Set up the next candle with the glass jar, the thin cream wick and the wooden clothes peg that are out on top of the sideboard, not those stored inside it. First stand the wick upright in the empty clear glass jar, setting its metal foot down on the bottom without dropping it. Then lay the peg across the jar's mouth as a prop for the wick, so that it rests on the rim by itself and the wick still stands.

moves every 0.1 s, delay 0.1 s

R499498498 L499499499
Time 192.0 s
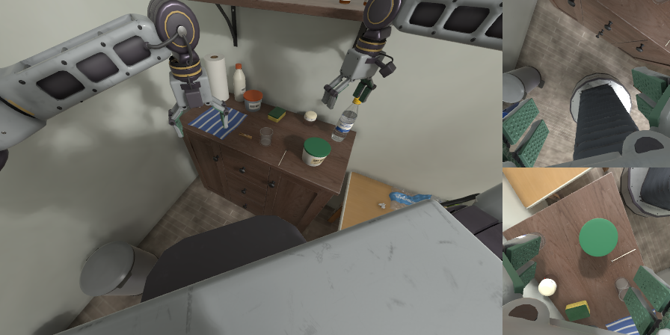C553 R577577378500600500405500469112e633519293 L466579345500600499595500531112e388543286

R500499498 L499497498
Re498495503 L499494498e502496501
Re499491503 L500490499e501491501
Re499488504 L500486499e502487501
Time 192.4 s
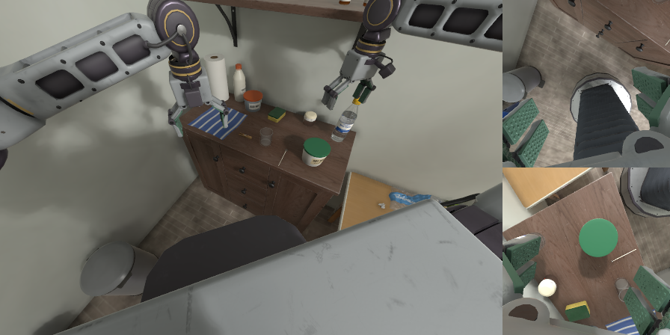C553 R577578378500600500405500469112e633519293 L466579345500600499595500531112e388543285

Re499487504 L499484498e501486501
Re499486504 L499482498e501484501
Re499485504 L499481499e501482501
Re499485504 L499481499e502483501
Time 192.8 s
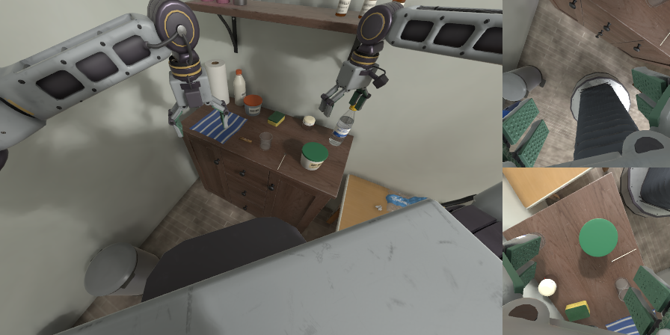C553 R577585378500600500405500469112e634522294 L466579345500600499595500531112e388544285

Re499486504 L499483498e502485501
R499498498e499488504 L500485498e502487501
Re498490504 L500489499e502490501
L499493499
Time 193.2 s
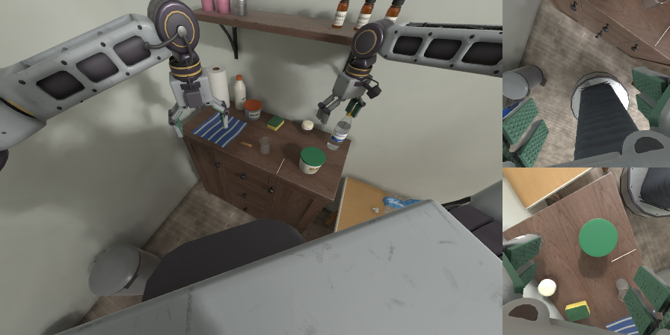C553 R577592378500600500405500469112e634524294 L466579345500600499595500531112e388543285

hold
hold
hold
hold
hold
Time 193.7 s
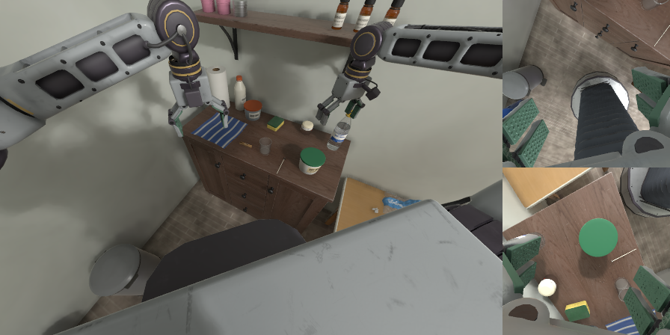C553 R577593378500600500405500469112e634523295 L466579345500600499595500531112e388542285

R498499497502497501460
R496502496504493502460
R493505493507488504460
R491507492509484505460
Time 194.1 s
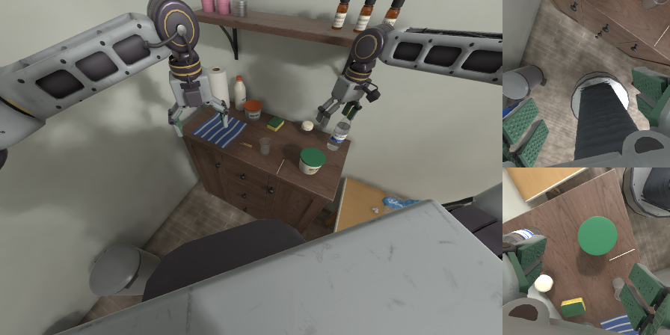C553 R576594377498600504408499462094e636526293 L466579345500600499595500531112e388542285

R490507492509485504460
R491507494507488503500
R492506494506490503500
R493506494505490502500e502549495
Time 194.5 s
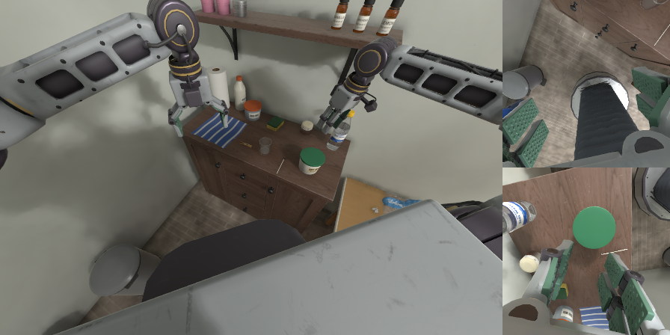C553 R572597375489598515418500443045e641545289 L466579345500600499595500531112e388542286

R492506493506490502500e499540494
R488510491508486502500
R483516489511481502500
R477522488514478500500
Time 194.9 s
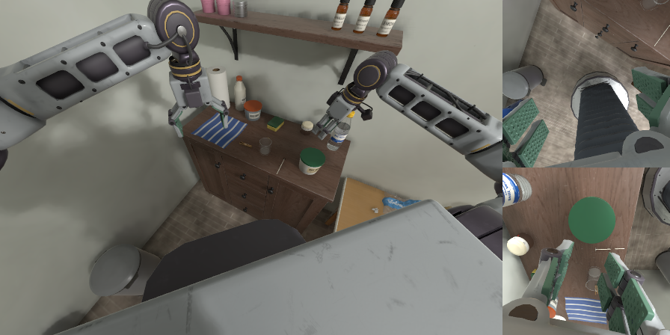C553 R568602373482596523430504429045e641567285 L466579345500600499595500531112e388542285

R473527488515477497500
R471528489513477494500
R473527490510480491500
R477525491509483489500e499487513
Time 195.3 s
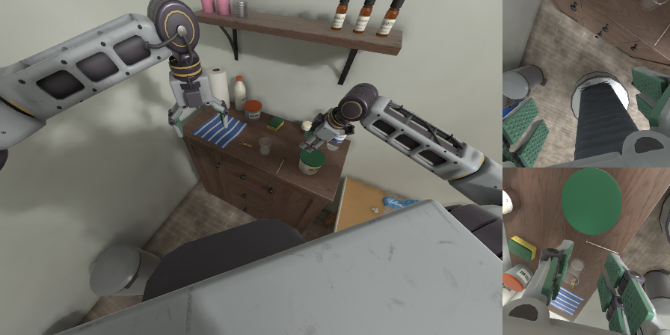C553 R556615369478591534458523412045e640579279 L466579345500600499595500531112e388542286

R482521493507486488500e494502514
R486515496505490489500e489516514
R488512496504491490500e485524512
R488514496503490488500e481534510
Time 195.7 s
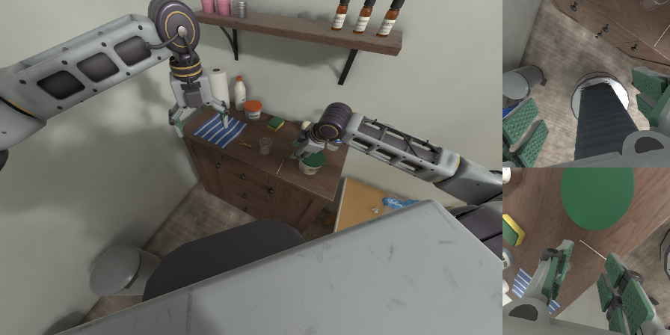C553 R549624367487591540481537409045e638579284 L466579345500600499595500531112e388542286

R486517496504488484500e472545511
R484519497505486480500e467547511
R484520497505485477500e469534516
R485518498505485476500e473520520
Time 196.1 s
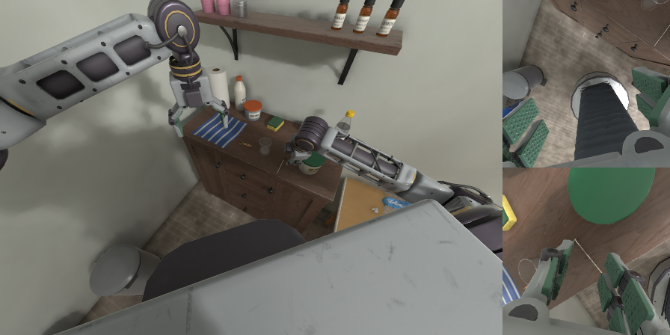C553 R543633365503590544510544411045e628596288 L466579345500600499595500531112e388543286

R488516498505485475500
R490515499505485476500
R491514499506485476500
R492513499506486476500
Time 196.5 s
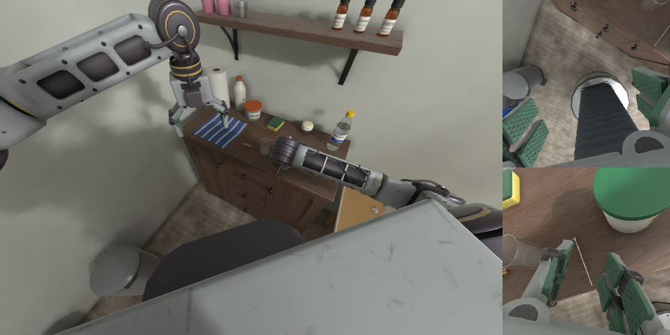C553 R538640365524581554546540420045e618602296 L466579345500600499595500531112e389542286

R493511500506486476500
R494510500507486475500
R494509500508486475500
R495508500508487476500
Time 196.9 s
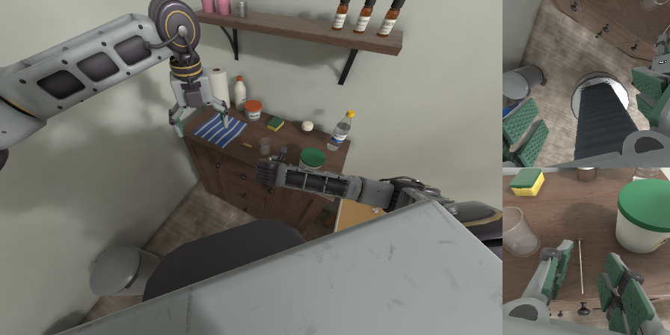C553 R535646366538562568574524437045e611605301 L466579345500600499595500531112e389542286

R496507500508488478500
R496506500507489481500
R498504500505492486500
R499501500503495491500
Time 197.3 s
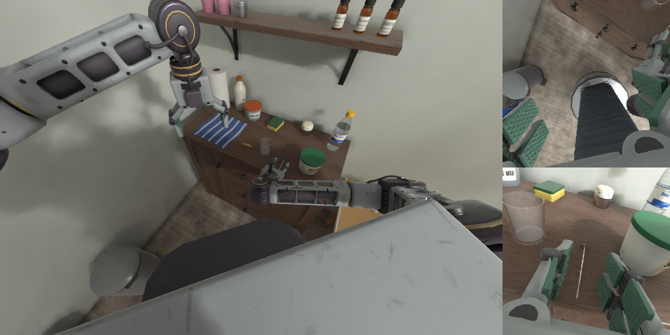C553 R533649366542543580587506451045e607606304 L466579345500600499595500531112e389542286

R499500499
R499499499
hold
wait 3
R500497498
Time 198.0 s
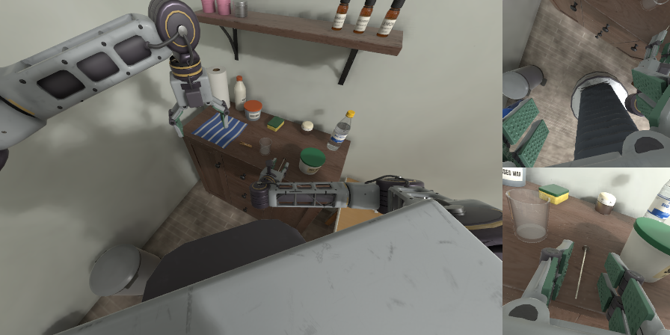C553 R533650366542538583589500455045e606606304 L466579345500600499595500531112e389542286

hold
hold
R499498499501500500475
R499499499
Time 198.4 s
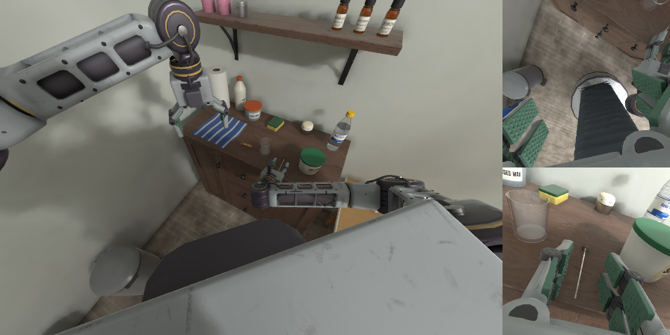C553 R533650366542538583589500455045e606606304 L466579345500600499595500531112e389542286

R498502499
R498503498
R498503498
R499503498
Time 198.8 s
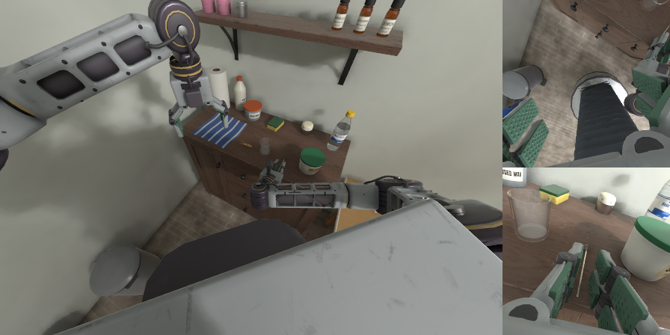C553 R532651366541537583589500455020e606607304 L466579345500600499595500531112e389542286

R499504499
R499504499
R499503499
R499503499
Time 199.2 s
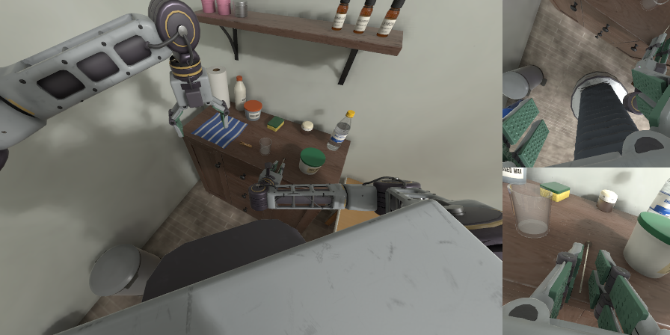C553 R532653366542537583589500455020e605608304 L466579345500600499595500531112e389542286

R500503499
R500498499
hold
hold
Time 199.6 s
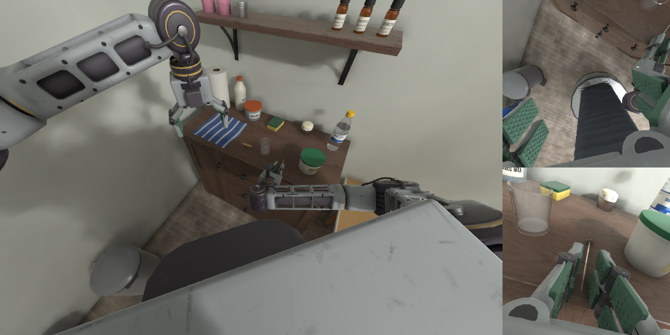C553 R532654366542537583589500455020e605608304 L466579345500600499595500531112e389542286

hold
hold
hold
R499499498500500500480
R500500498
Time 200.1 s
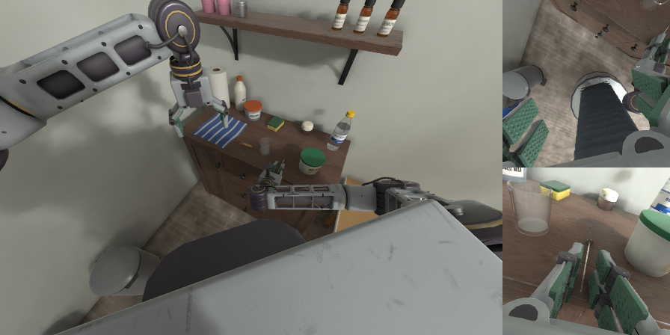C553 R532654366541537583589500455020e605608304 L466579345500600499595500531112e389542286

hold
hold
hold
hold
R498492500499502502500
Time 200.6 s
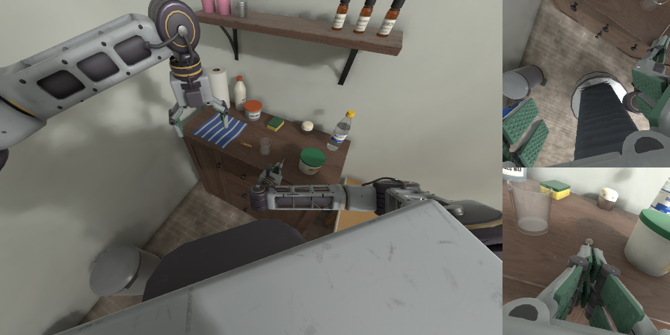C553 R532654366541537583589500455000e605608304 L466579345500600499595500531112e389542286

R497484502497504506500
R495473505494507512500
R494465507492510516500
R493460510491512519500
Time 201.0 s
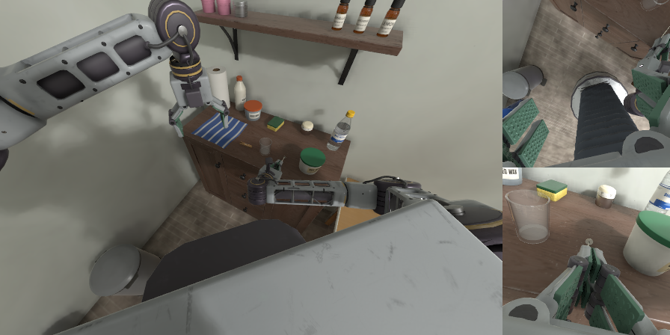C553 R531650367542543580587504451000e605607305 L466579345500600499595500531112e389542286

R493460513490514521500
R494461514489514522500
R494464515490514521500
R494469516490514521500
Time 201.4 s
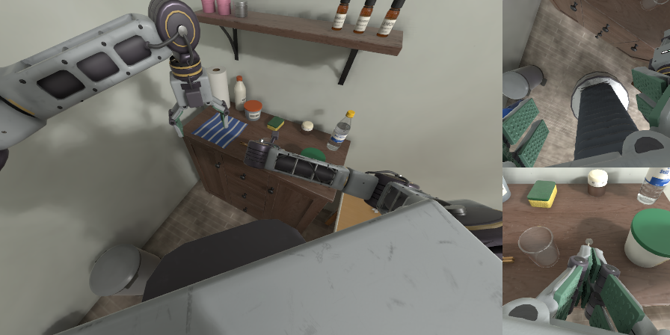C553 R528632373538569561570522432000e601607308 L466579345500600499595500531112e389542286

R495473517490514522500
R495477519490514522500
R496481519490514521500
R496485519490514521500e490494512
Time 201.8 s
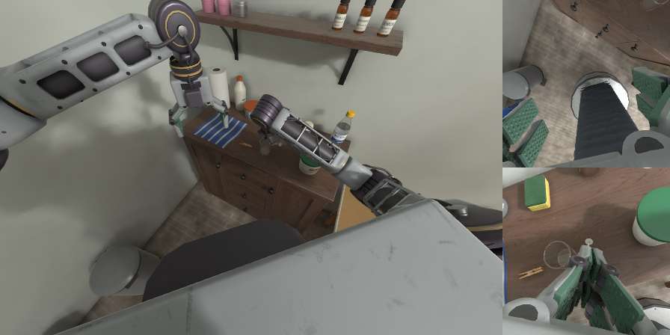C553 R526620381523588541544528415000e593609311 L466579345500600499595500531112e389542286

R497487519490514522500e503483514
R499489519490514522500e510480513
R500492519490514522500e514480510
R500497518489514523500e515483506
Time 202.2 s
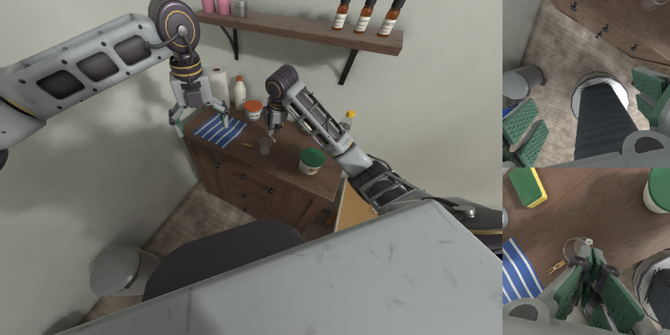C553 R525615390499597524516523404000e593604316 L467579345500600499595500531112e389542285

R501498517490514523500e508493501
R501500515491513520500
R500503512492511517500
R500502509494508513500
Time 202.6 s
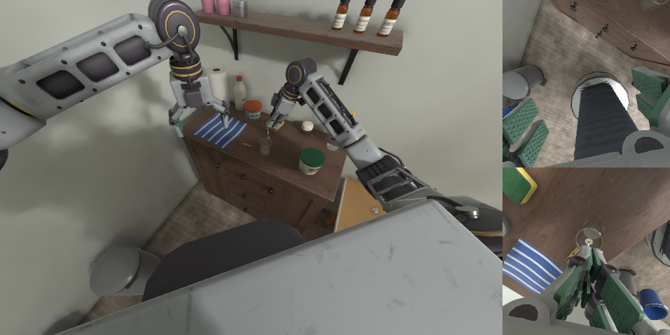C553 R525614397470595511490508401000e596601317 L466579345500600499595500531112e388542285

R500501505497505508500
R500499501499503504500
hold
hold
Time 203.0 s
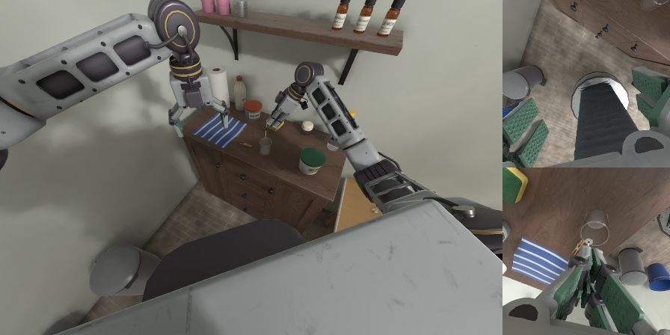C553 R525616400458590508481500402000e595603315 L466579345500600499595500531112e388542285

hold
R500505498500500499500
R500513497
R501523496
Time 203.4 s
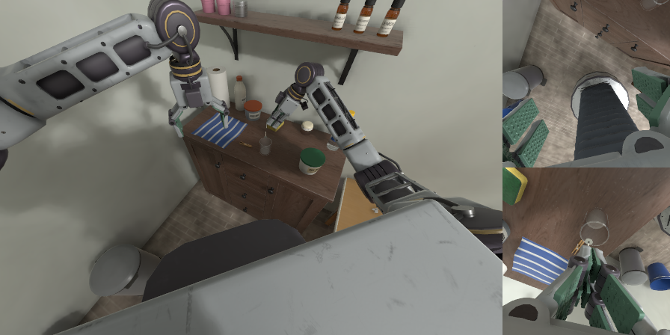C553 R525617400458590508480500402000e595604315 L466579345500600499595500531112e389542285

R501531495
R501533496
R500529498
R499520498
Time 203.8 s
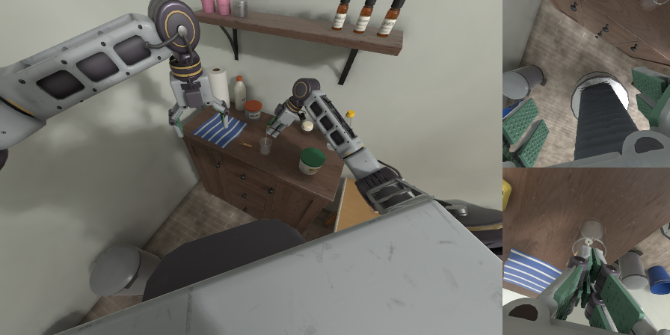C553 R526629399458590508481499402000e597607310 L466579345500600499595500531112e388542285

R499511498
R500504499
hold
hold
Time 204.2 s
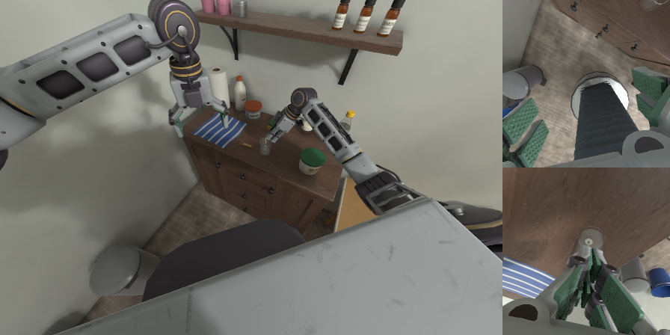C553 R526636399458591508481500402000e597609308 L466579345500600499595500531112e388542285

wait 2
R499498498
R499499498
R499501498
R500501498
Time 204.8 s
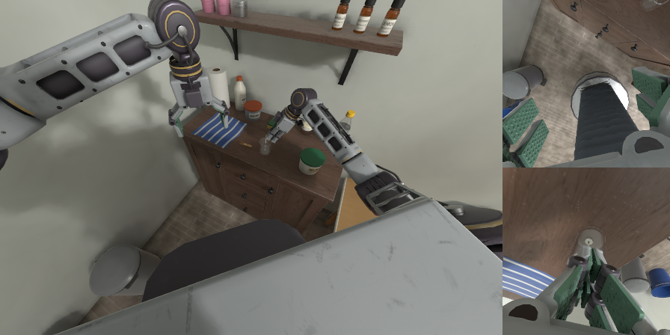C553 R526637399458591508480500402000e597609308 L466579345500600499595500531112e388542285

R500501499
R500501499
R499498498
hold
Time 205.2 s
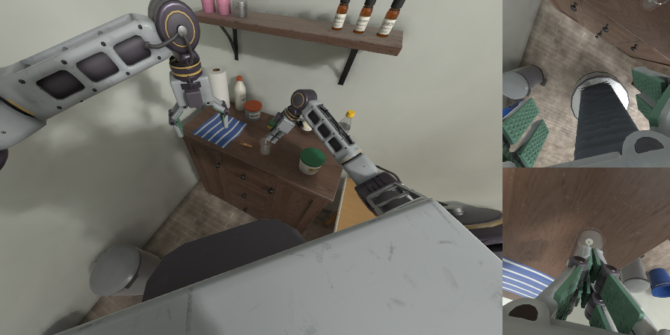C553 R526637399458590508481500402000e597609308 L466579345500600499595500531112e388542286

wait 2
R500498499
hold
R500498499500500500540
R499498499500500500540
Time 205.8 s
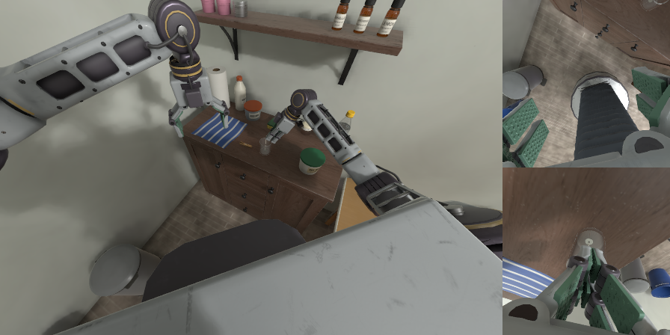C553 R526637399458591508481500402000e597609308 L466579345500600499595500531112e389542285

R499498499500500500540
R499498499500500500540
R500498499500500500540
R500498498500500500533
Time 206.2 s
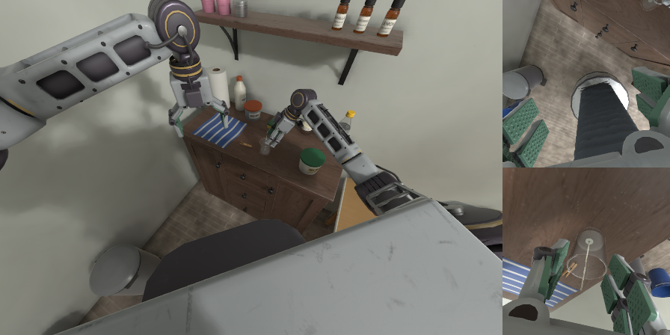C553 R526637399458590508481499402055e597609308 L466579345500600499595500531112e389542285

hold
hold
hold
hold
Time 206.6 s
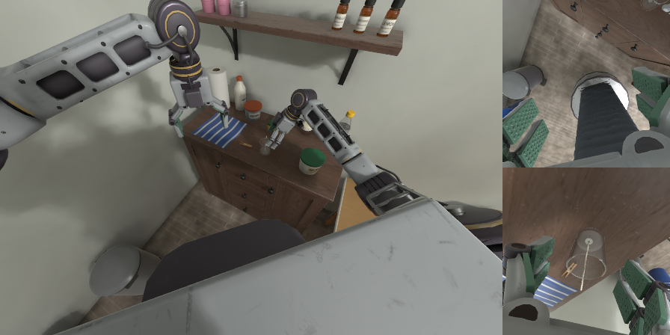C553 R526637399458590508481499402088e597609308 L466579345500600499595500531112e388542285

R499497499
R499493499501499500500
R499486499501498499500
R499477500501496498500
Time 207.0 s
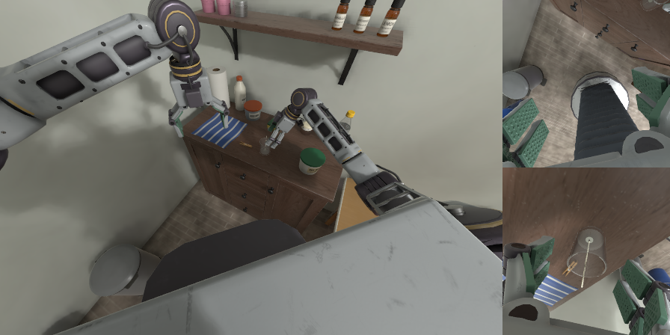C553 R526636399458590508481500402088e597609308 L466579345500600499595500531112e388542285

R497471501502494497500
R493473504503489494500
R488479506504484492500
R483488509505479490500
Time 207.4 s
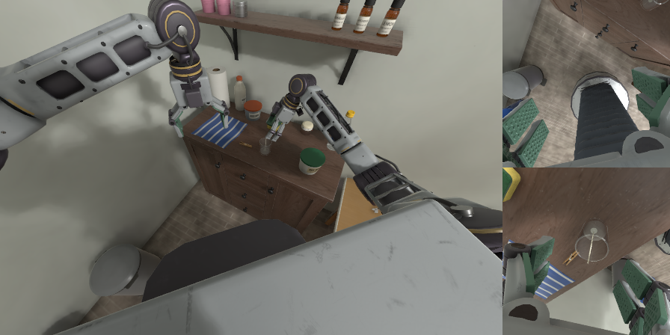C553 R524625401464593506495504400088e595604314 L466579345500600499595500531112e388542285

R479495511506476488500
R477497511507475487500
R476497510507475487500
R476497510507475488500
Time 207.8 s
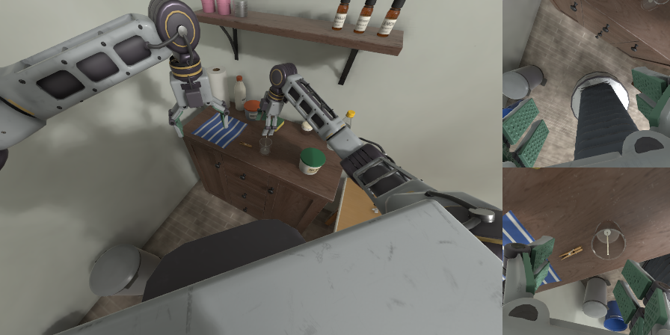C553 R514623406479598504532510406088e586597324 L466579345500600499595500531112e389542285

R475498510507475488500
R475499509507475488500
R475502508507476488500
R477510507506477489500
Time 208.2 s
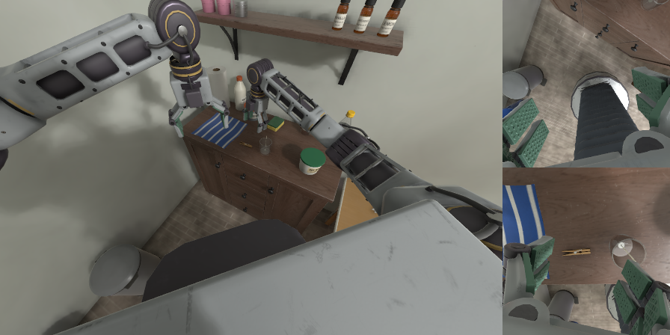C553 R504624410496600508567509427088e574589331 L467579345500600499595500531112e389542285

R480519505506480490500
R484528503505483492500
R488532502504486494500
R492527501503491496500
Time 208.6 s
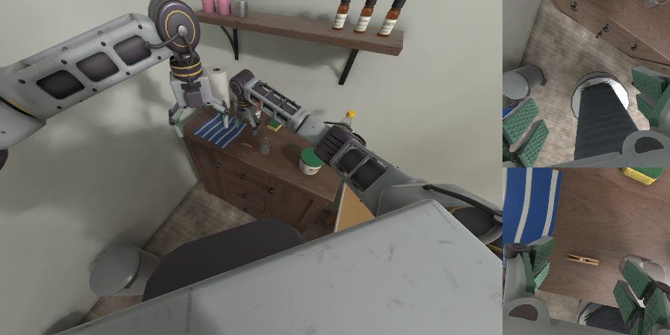C553 R496634413507599516587502450088e565587333 L467579345500600499595500531112e389542285

R495517500502494497500
R498507499
hold
hold
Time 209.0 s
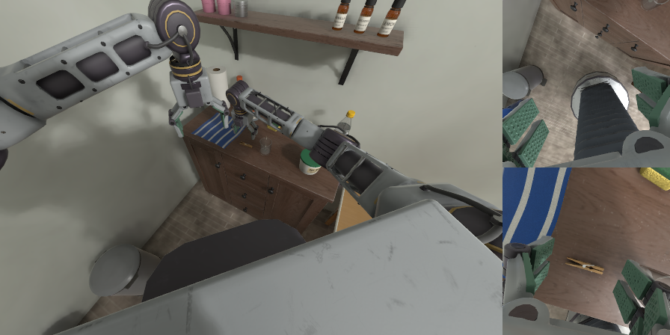C553 R494641414509598519590500457088e562589333 L467579345500600499595500531112e389542285

hold
R501504498
R501511498
R501519499500501500500
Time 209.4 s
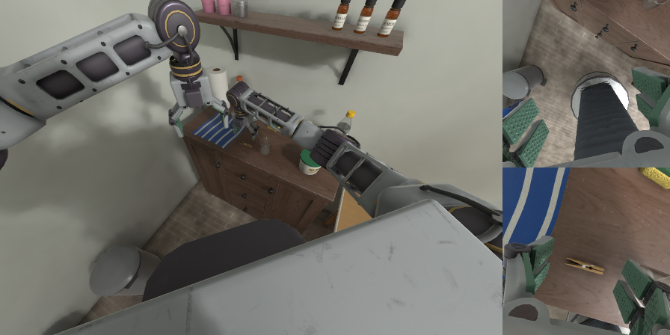C553 R494643414509598519590500457088e562589332 L467579345500600499595500531112e389542285

R501522499501502501500
R502523499
R502521499500501500500
R500514499
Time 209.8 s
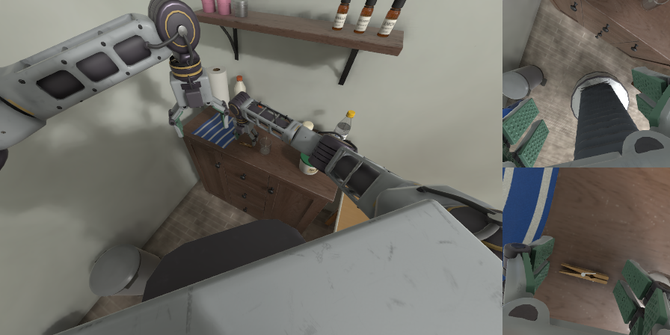C553 R495652414509598519589501455088e561592331 L467579345500600499595500531112e389542285

R500507499
hold
hold
hold
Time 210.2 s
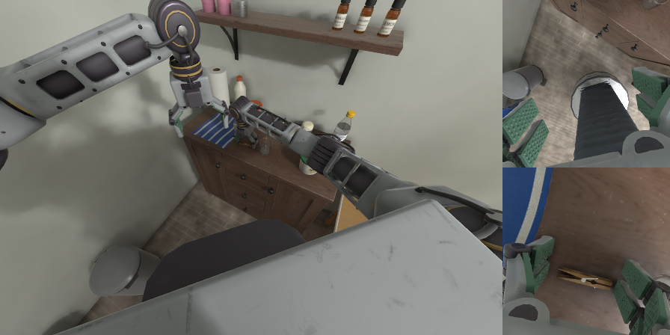C553 R495656414509598518589500454088e560593330 L467579345500600499595500531112e389542285

hold
R500499499500500500474
hold
hold
hold
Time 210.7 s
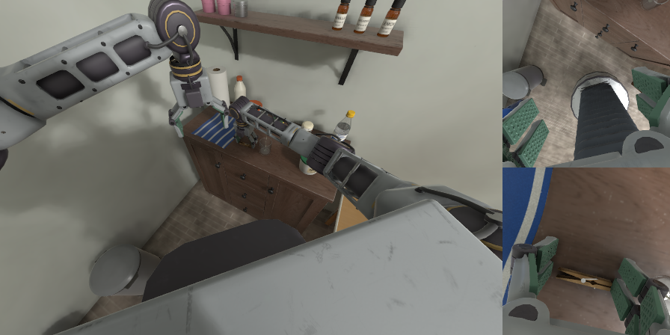C553 R495657414509598518589500454073e560593330 L467579345500600499595500531112e389542285

hold
hold
R501489498
R501479498
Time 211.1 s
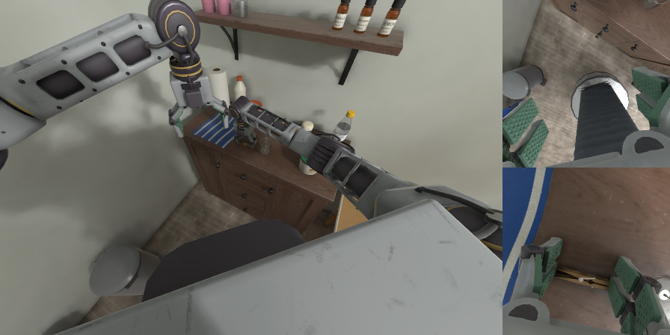C553 R495656414509598518589500454071e560593330 L467579345500600499595500531112e389542285

R502464498
R503452497
R508447494
R515451489
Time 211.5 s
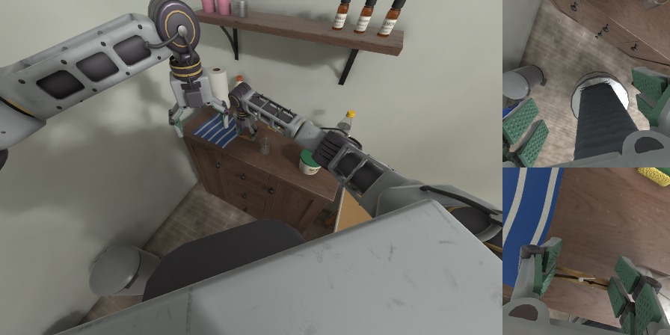C553 R496640413509598519589501455071e564590332 L467579345500600499595500531112e389542285

R527463482
R537476477
R541494476
R538508478
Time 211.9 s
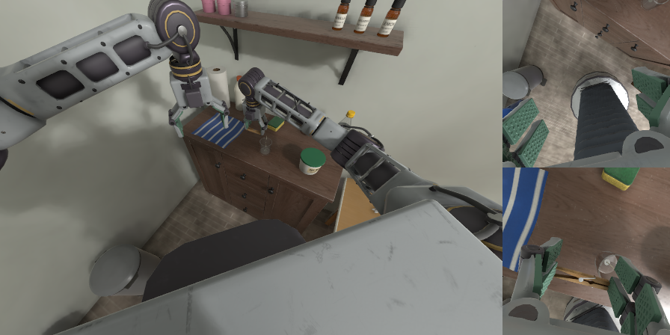C553 R509626406508598520589501455071e577589331 L467579345500600499595500531112e389542285

R527519485
R516523492
R507518497
R502511499
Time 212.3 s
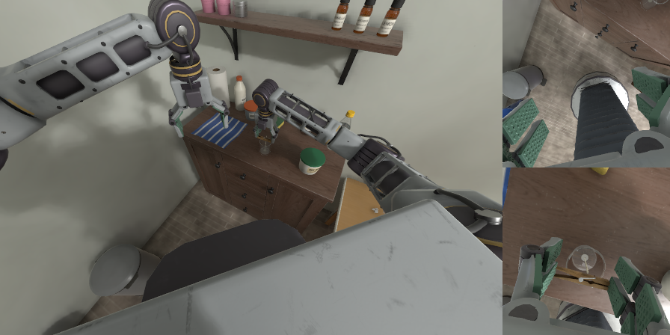C553 R519635401509598518589501454071e590592325 L466579345500600499595500531112e388542285

R501504499
hold
R500498498
hold
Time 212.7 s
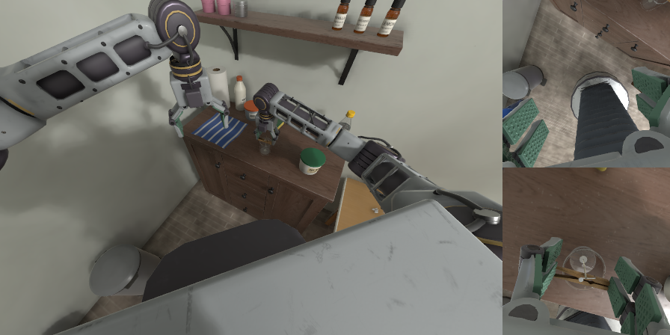C553 R520637401509598518589501454071e591593325 L467579345500600499595500531112e389542285

hold
R499499501
R499501502
R499501500
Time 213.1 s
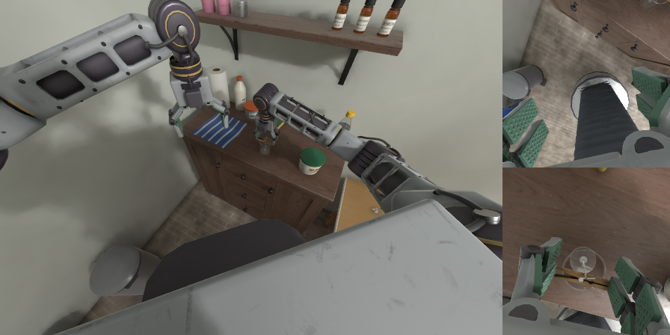C553 R519637401509598518589501454071e590593325 L467579345500600499595500531112e389542285

R500501499
R500501499
R500501499
hold
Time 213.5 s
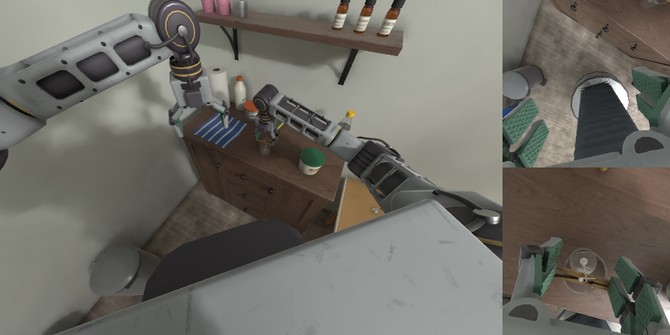C553 R520638402509598518589501454071e590594325 L467579345500600499595500531112e389542285

R499498499
hold
hold
R500498498
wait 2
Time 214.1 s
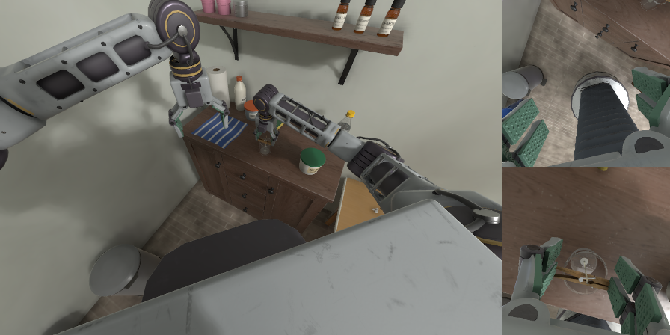C553 R519638401509598518589501454071e590594325 L467579345500600499595500531112e389542285

R500498499500500500540
R499498499500500500540
R499498499500500500538
hold
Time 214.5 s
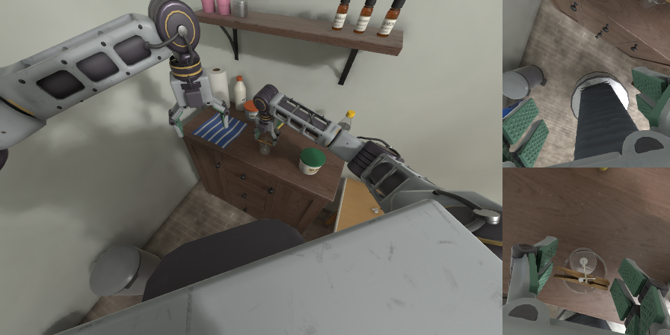C553 R519638401509598518589501454089e590594325 L467579345500600499595500531112e389542285

hold
hold
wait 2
R500495498
R499490498
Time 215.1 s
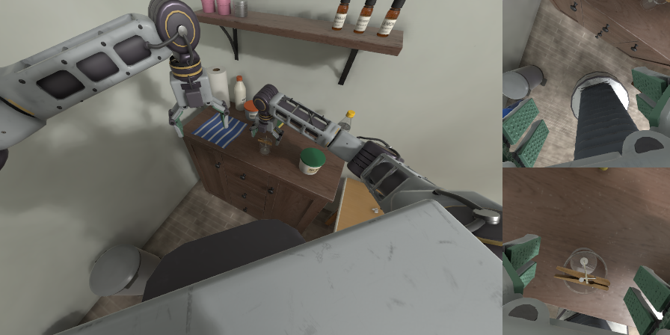C553 R519638401509598518589501454112e590594325 L467579345500600499595500531112e389542285

R499482497
R498473495
R496465491
R492460485
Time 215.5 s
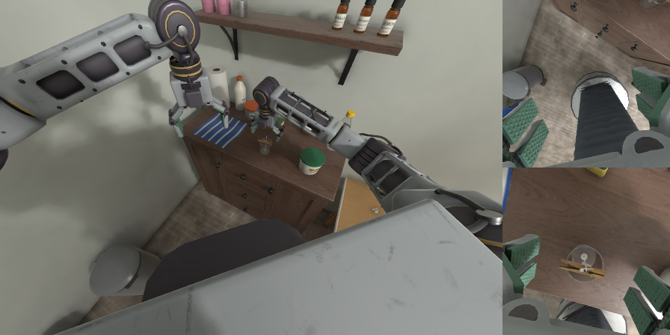C553 R519631400509598518589501454112e590592325 L467579345500600499595500531112e389542285

R489459479
R488464475e498487507
R489471477e502480509
R492479483e502481508
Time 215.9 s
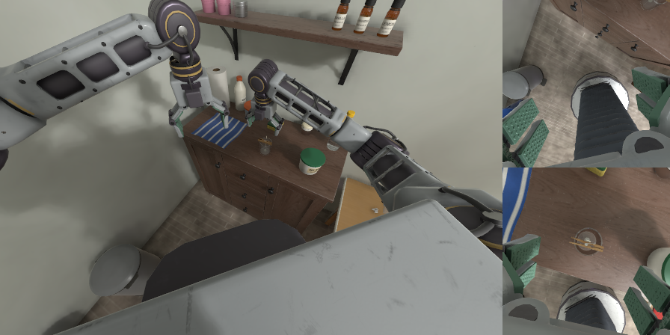C553 R515614391509598519589501454112e591588328 L467579345500600499595500531112e389543285

R495489490e500487506
R497495495500500500500
R499498498
hold
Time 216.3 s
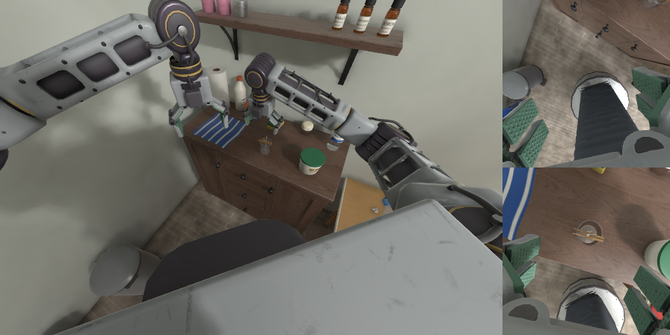C553 R513610388509598519589501454112e592581330 L467579345500600499595500531112e389542285

hold
hold
hold
hold
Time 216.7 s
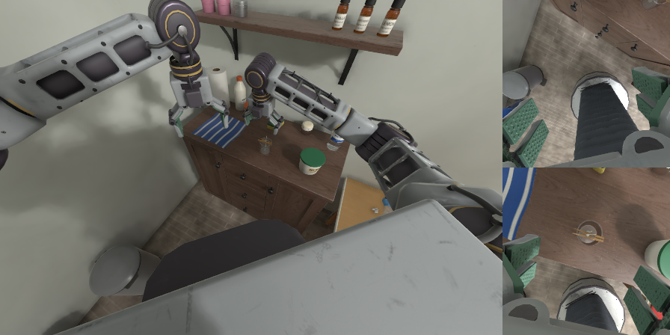C553 R513610388509598519589501454112e592581330 L467579345500600499595500531112e389542285

hold
hold
hold
hold
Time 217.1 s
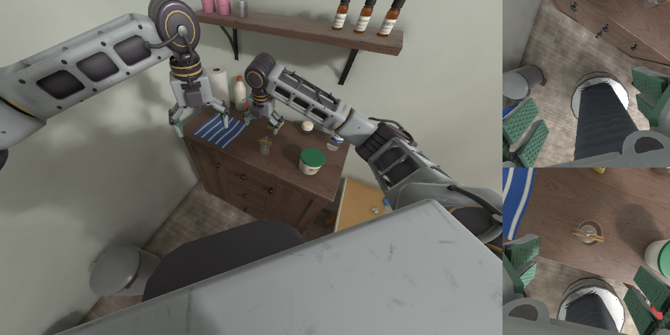C553 R513610388509598519589501454112e592581330 L467579345500600499595500531112e389542285

done
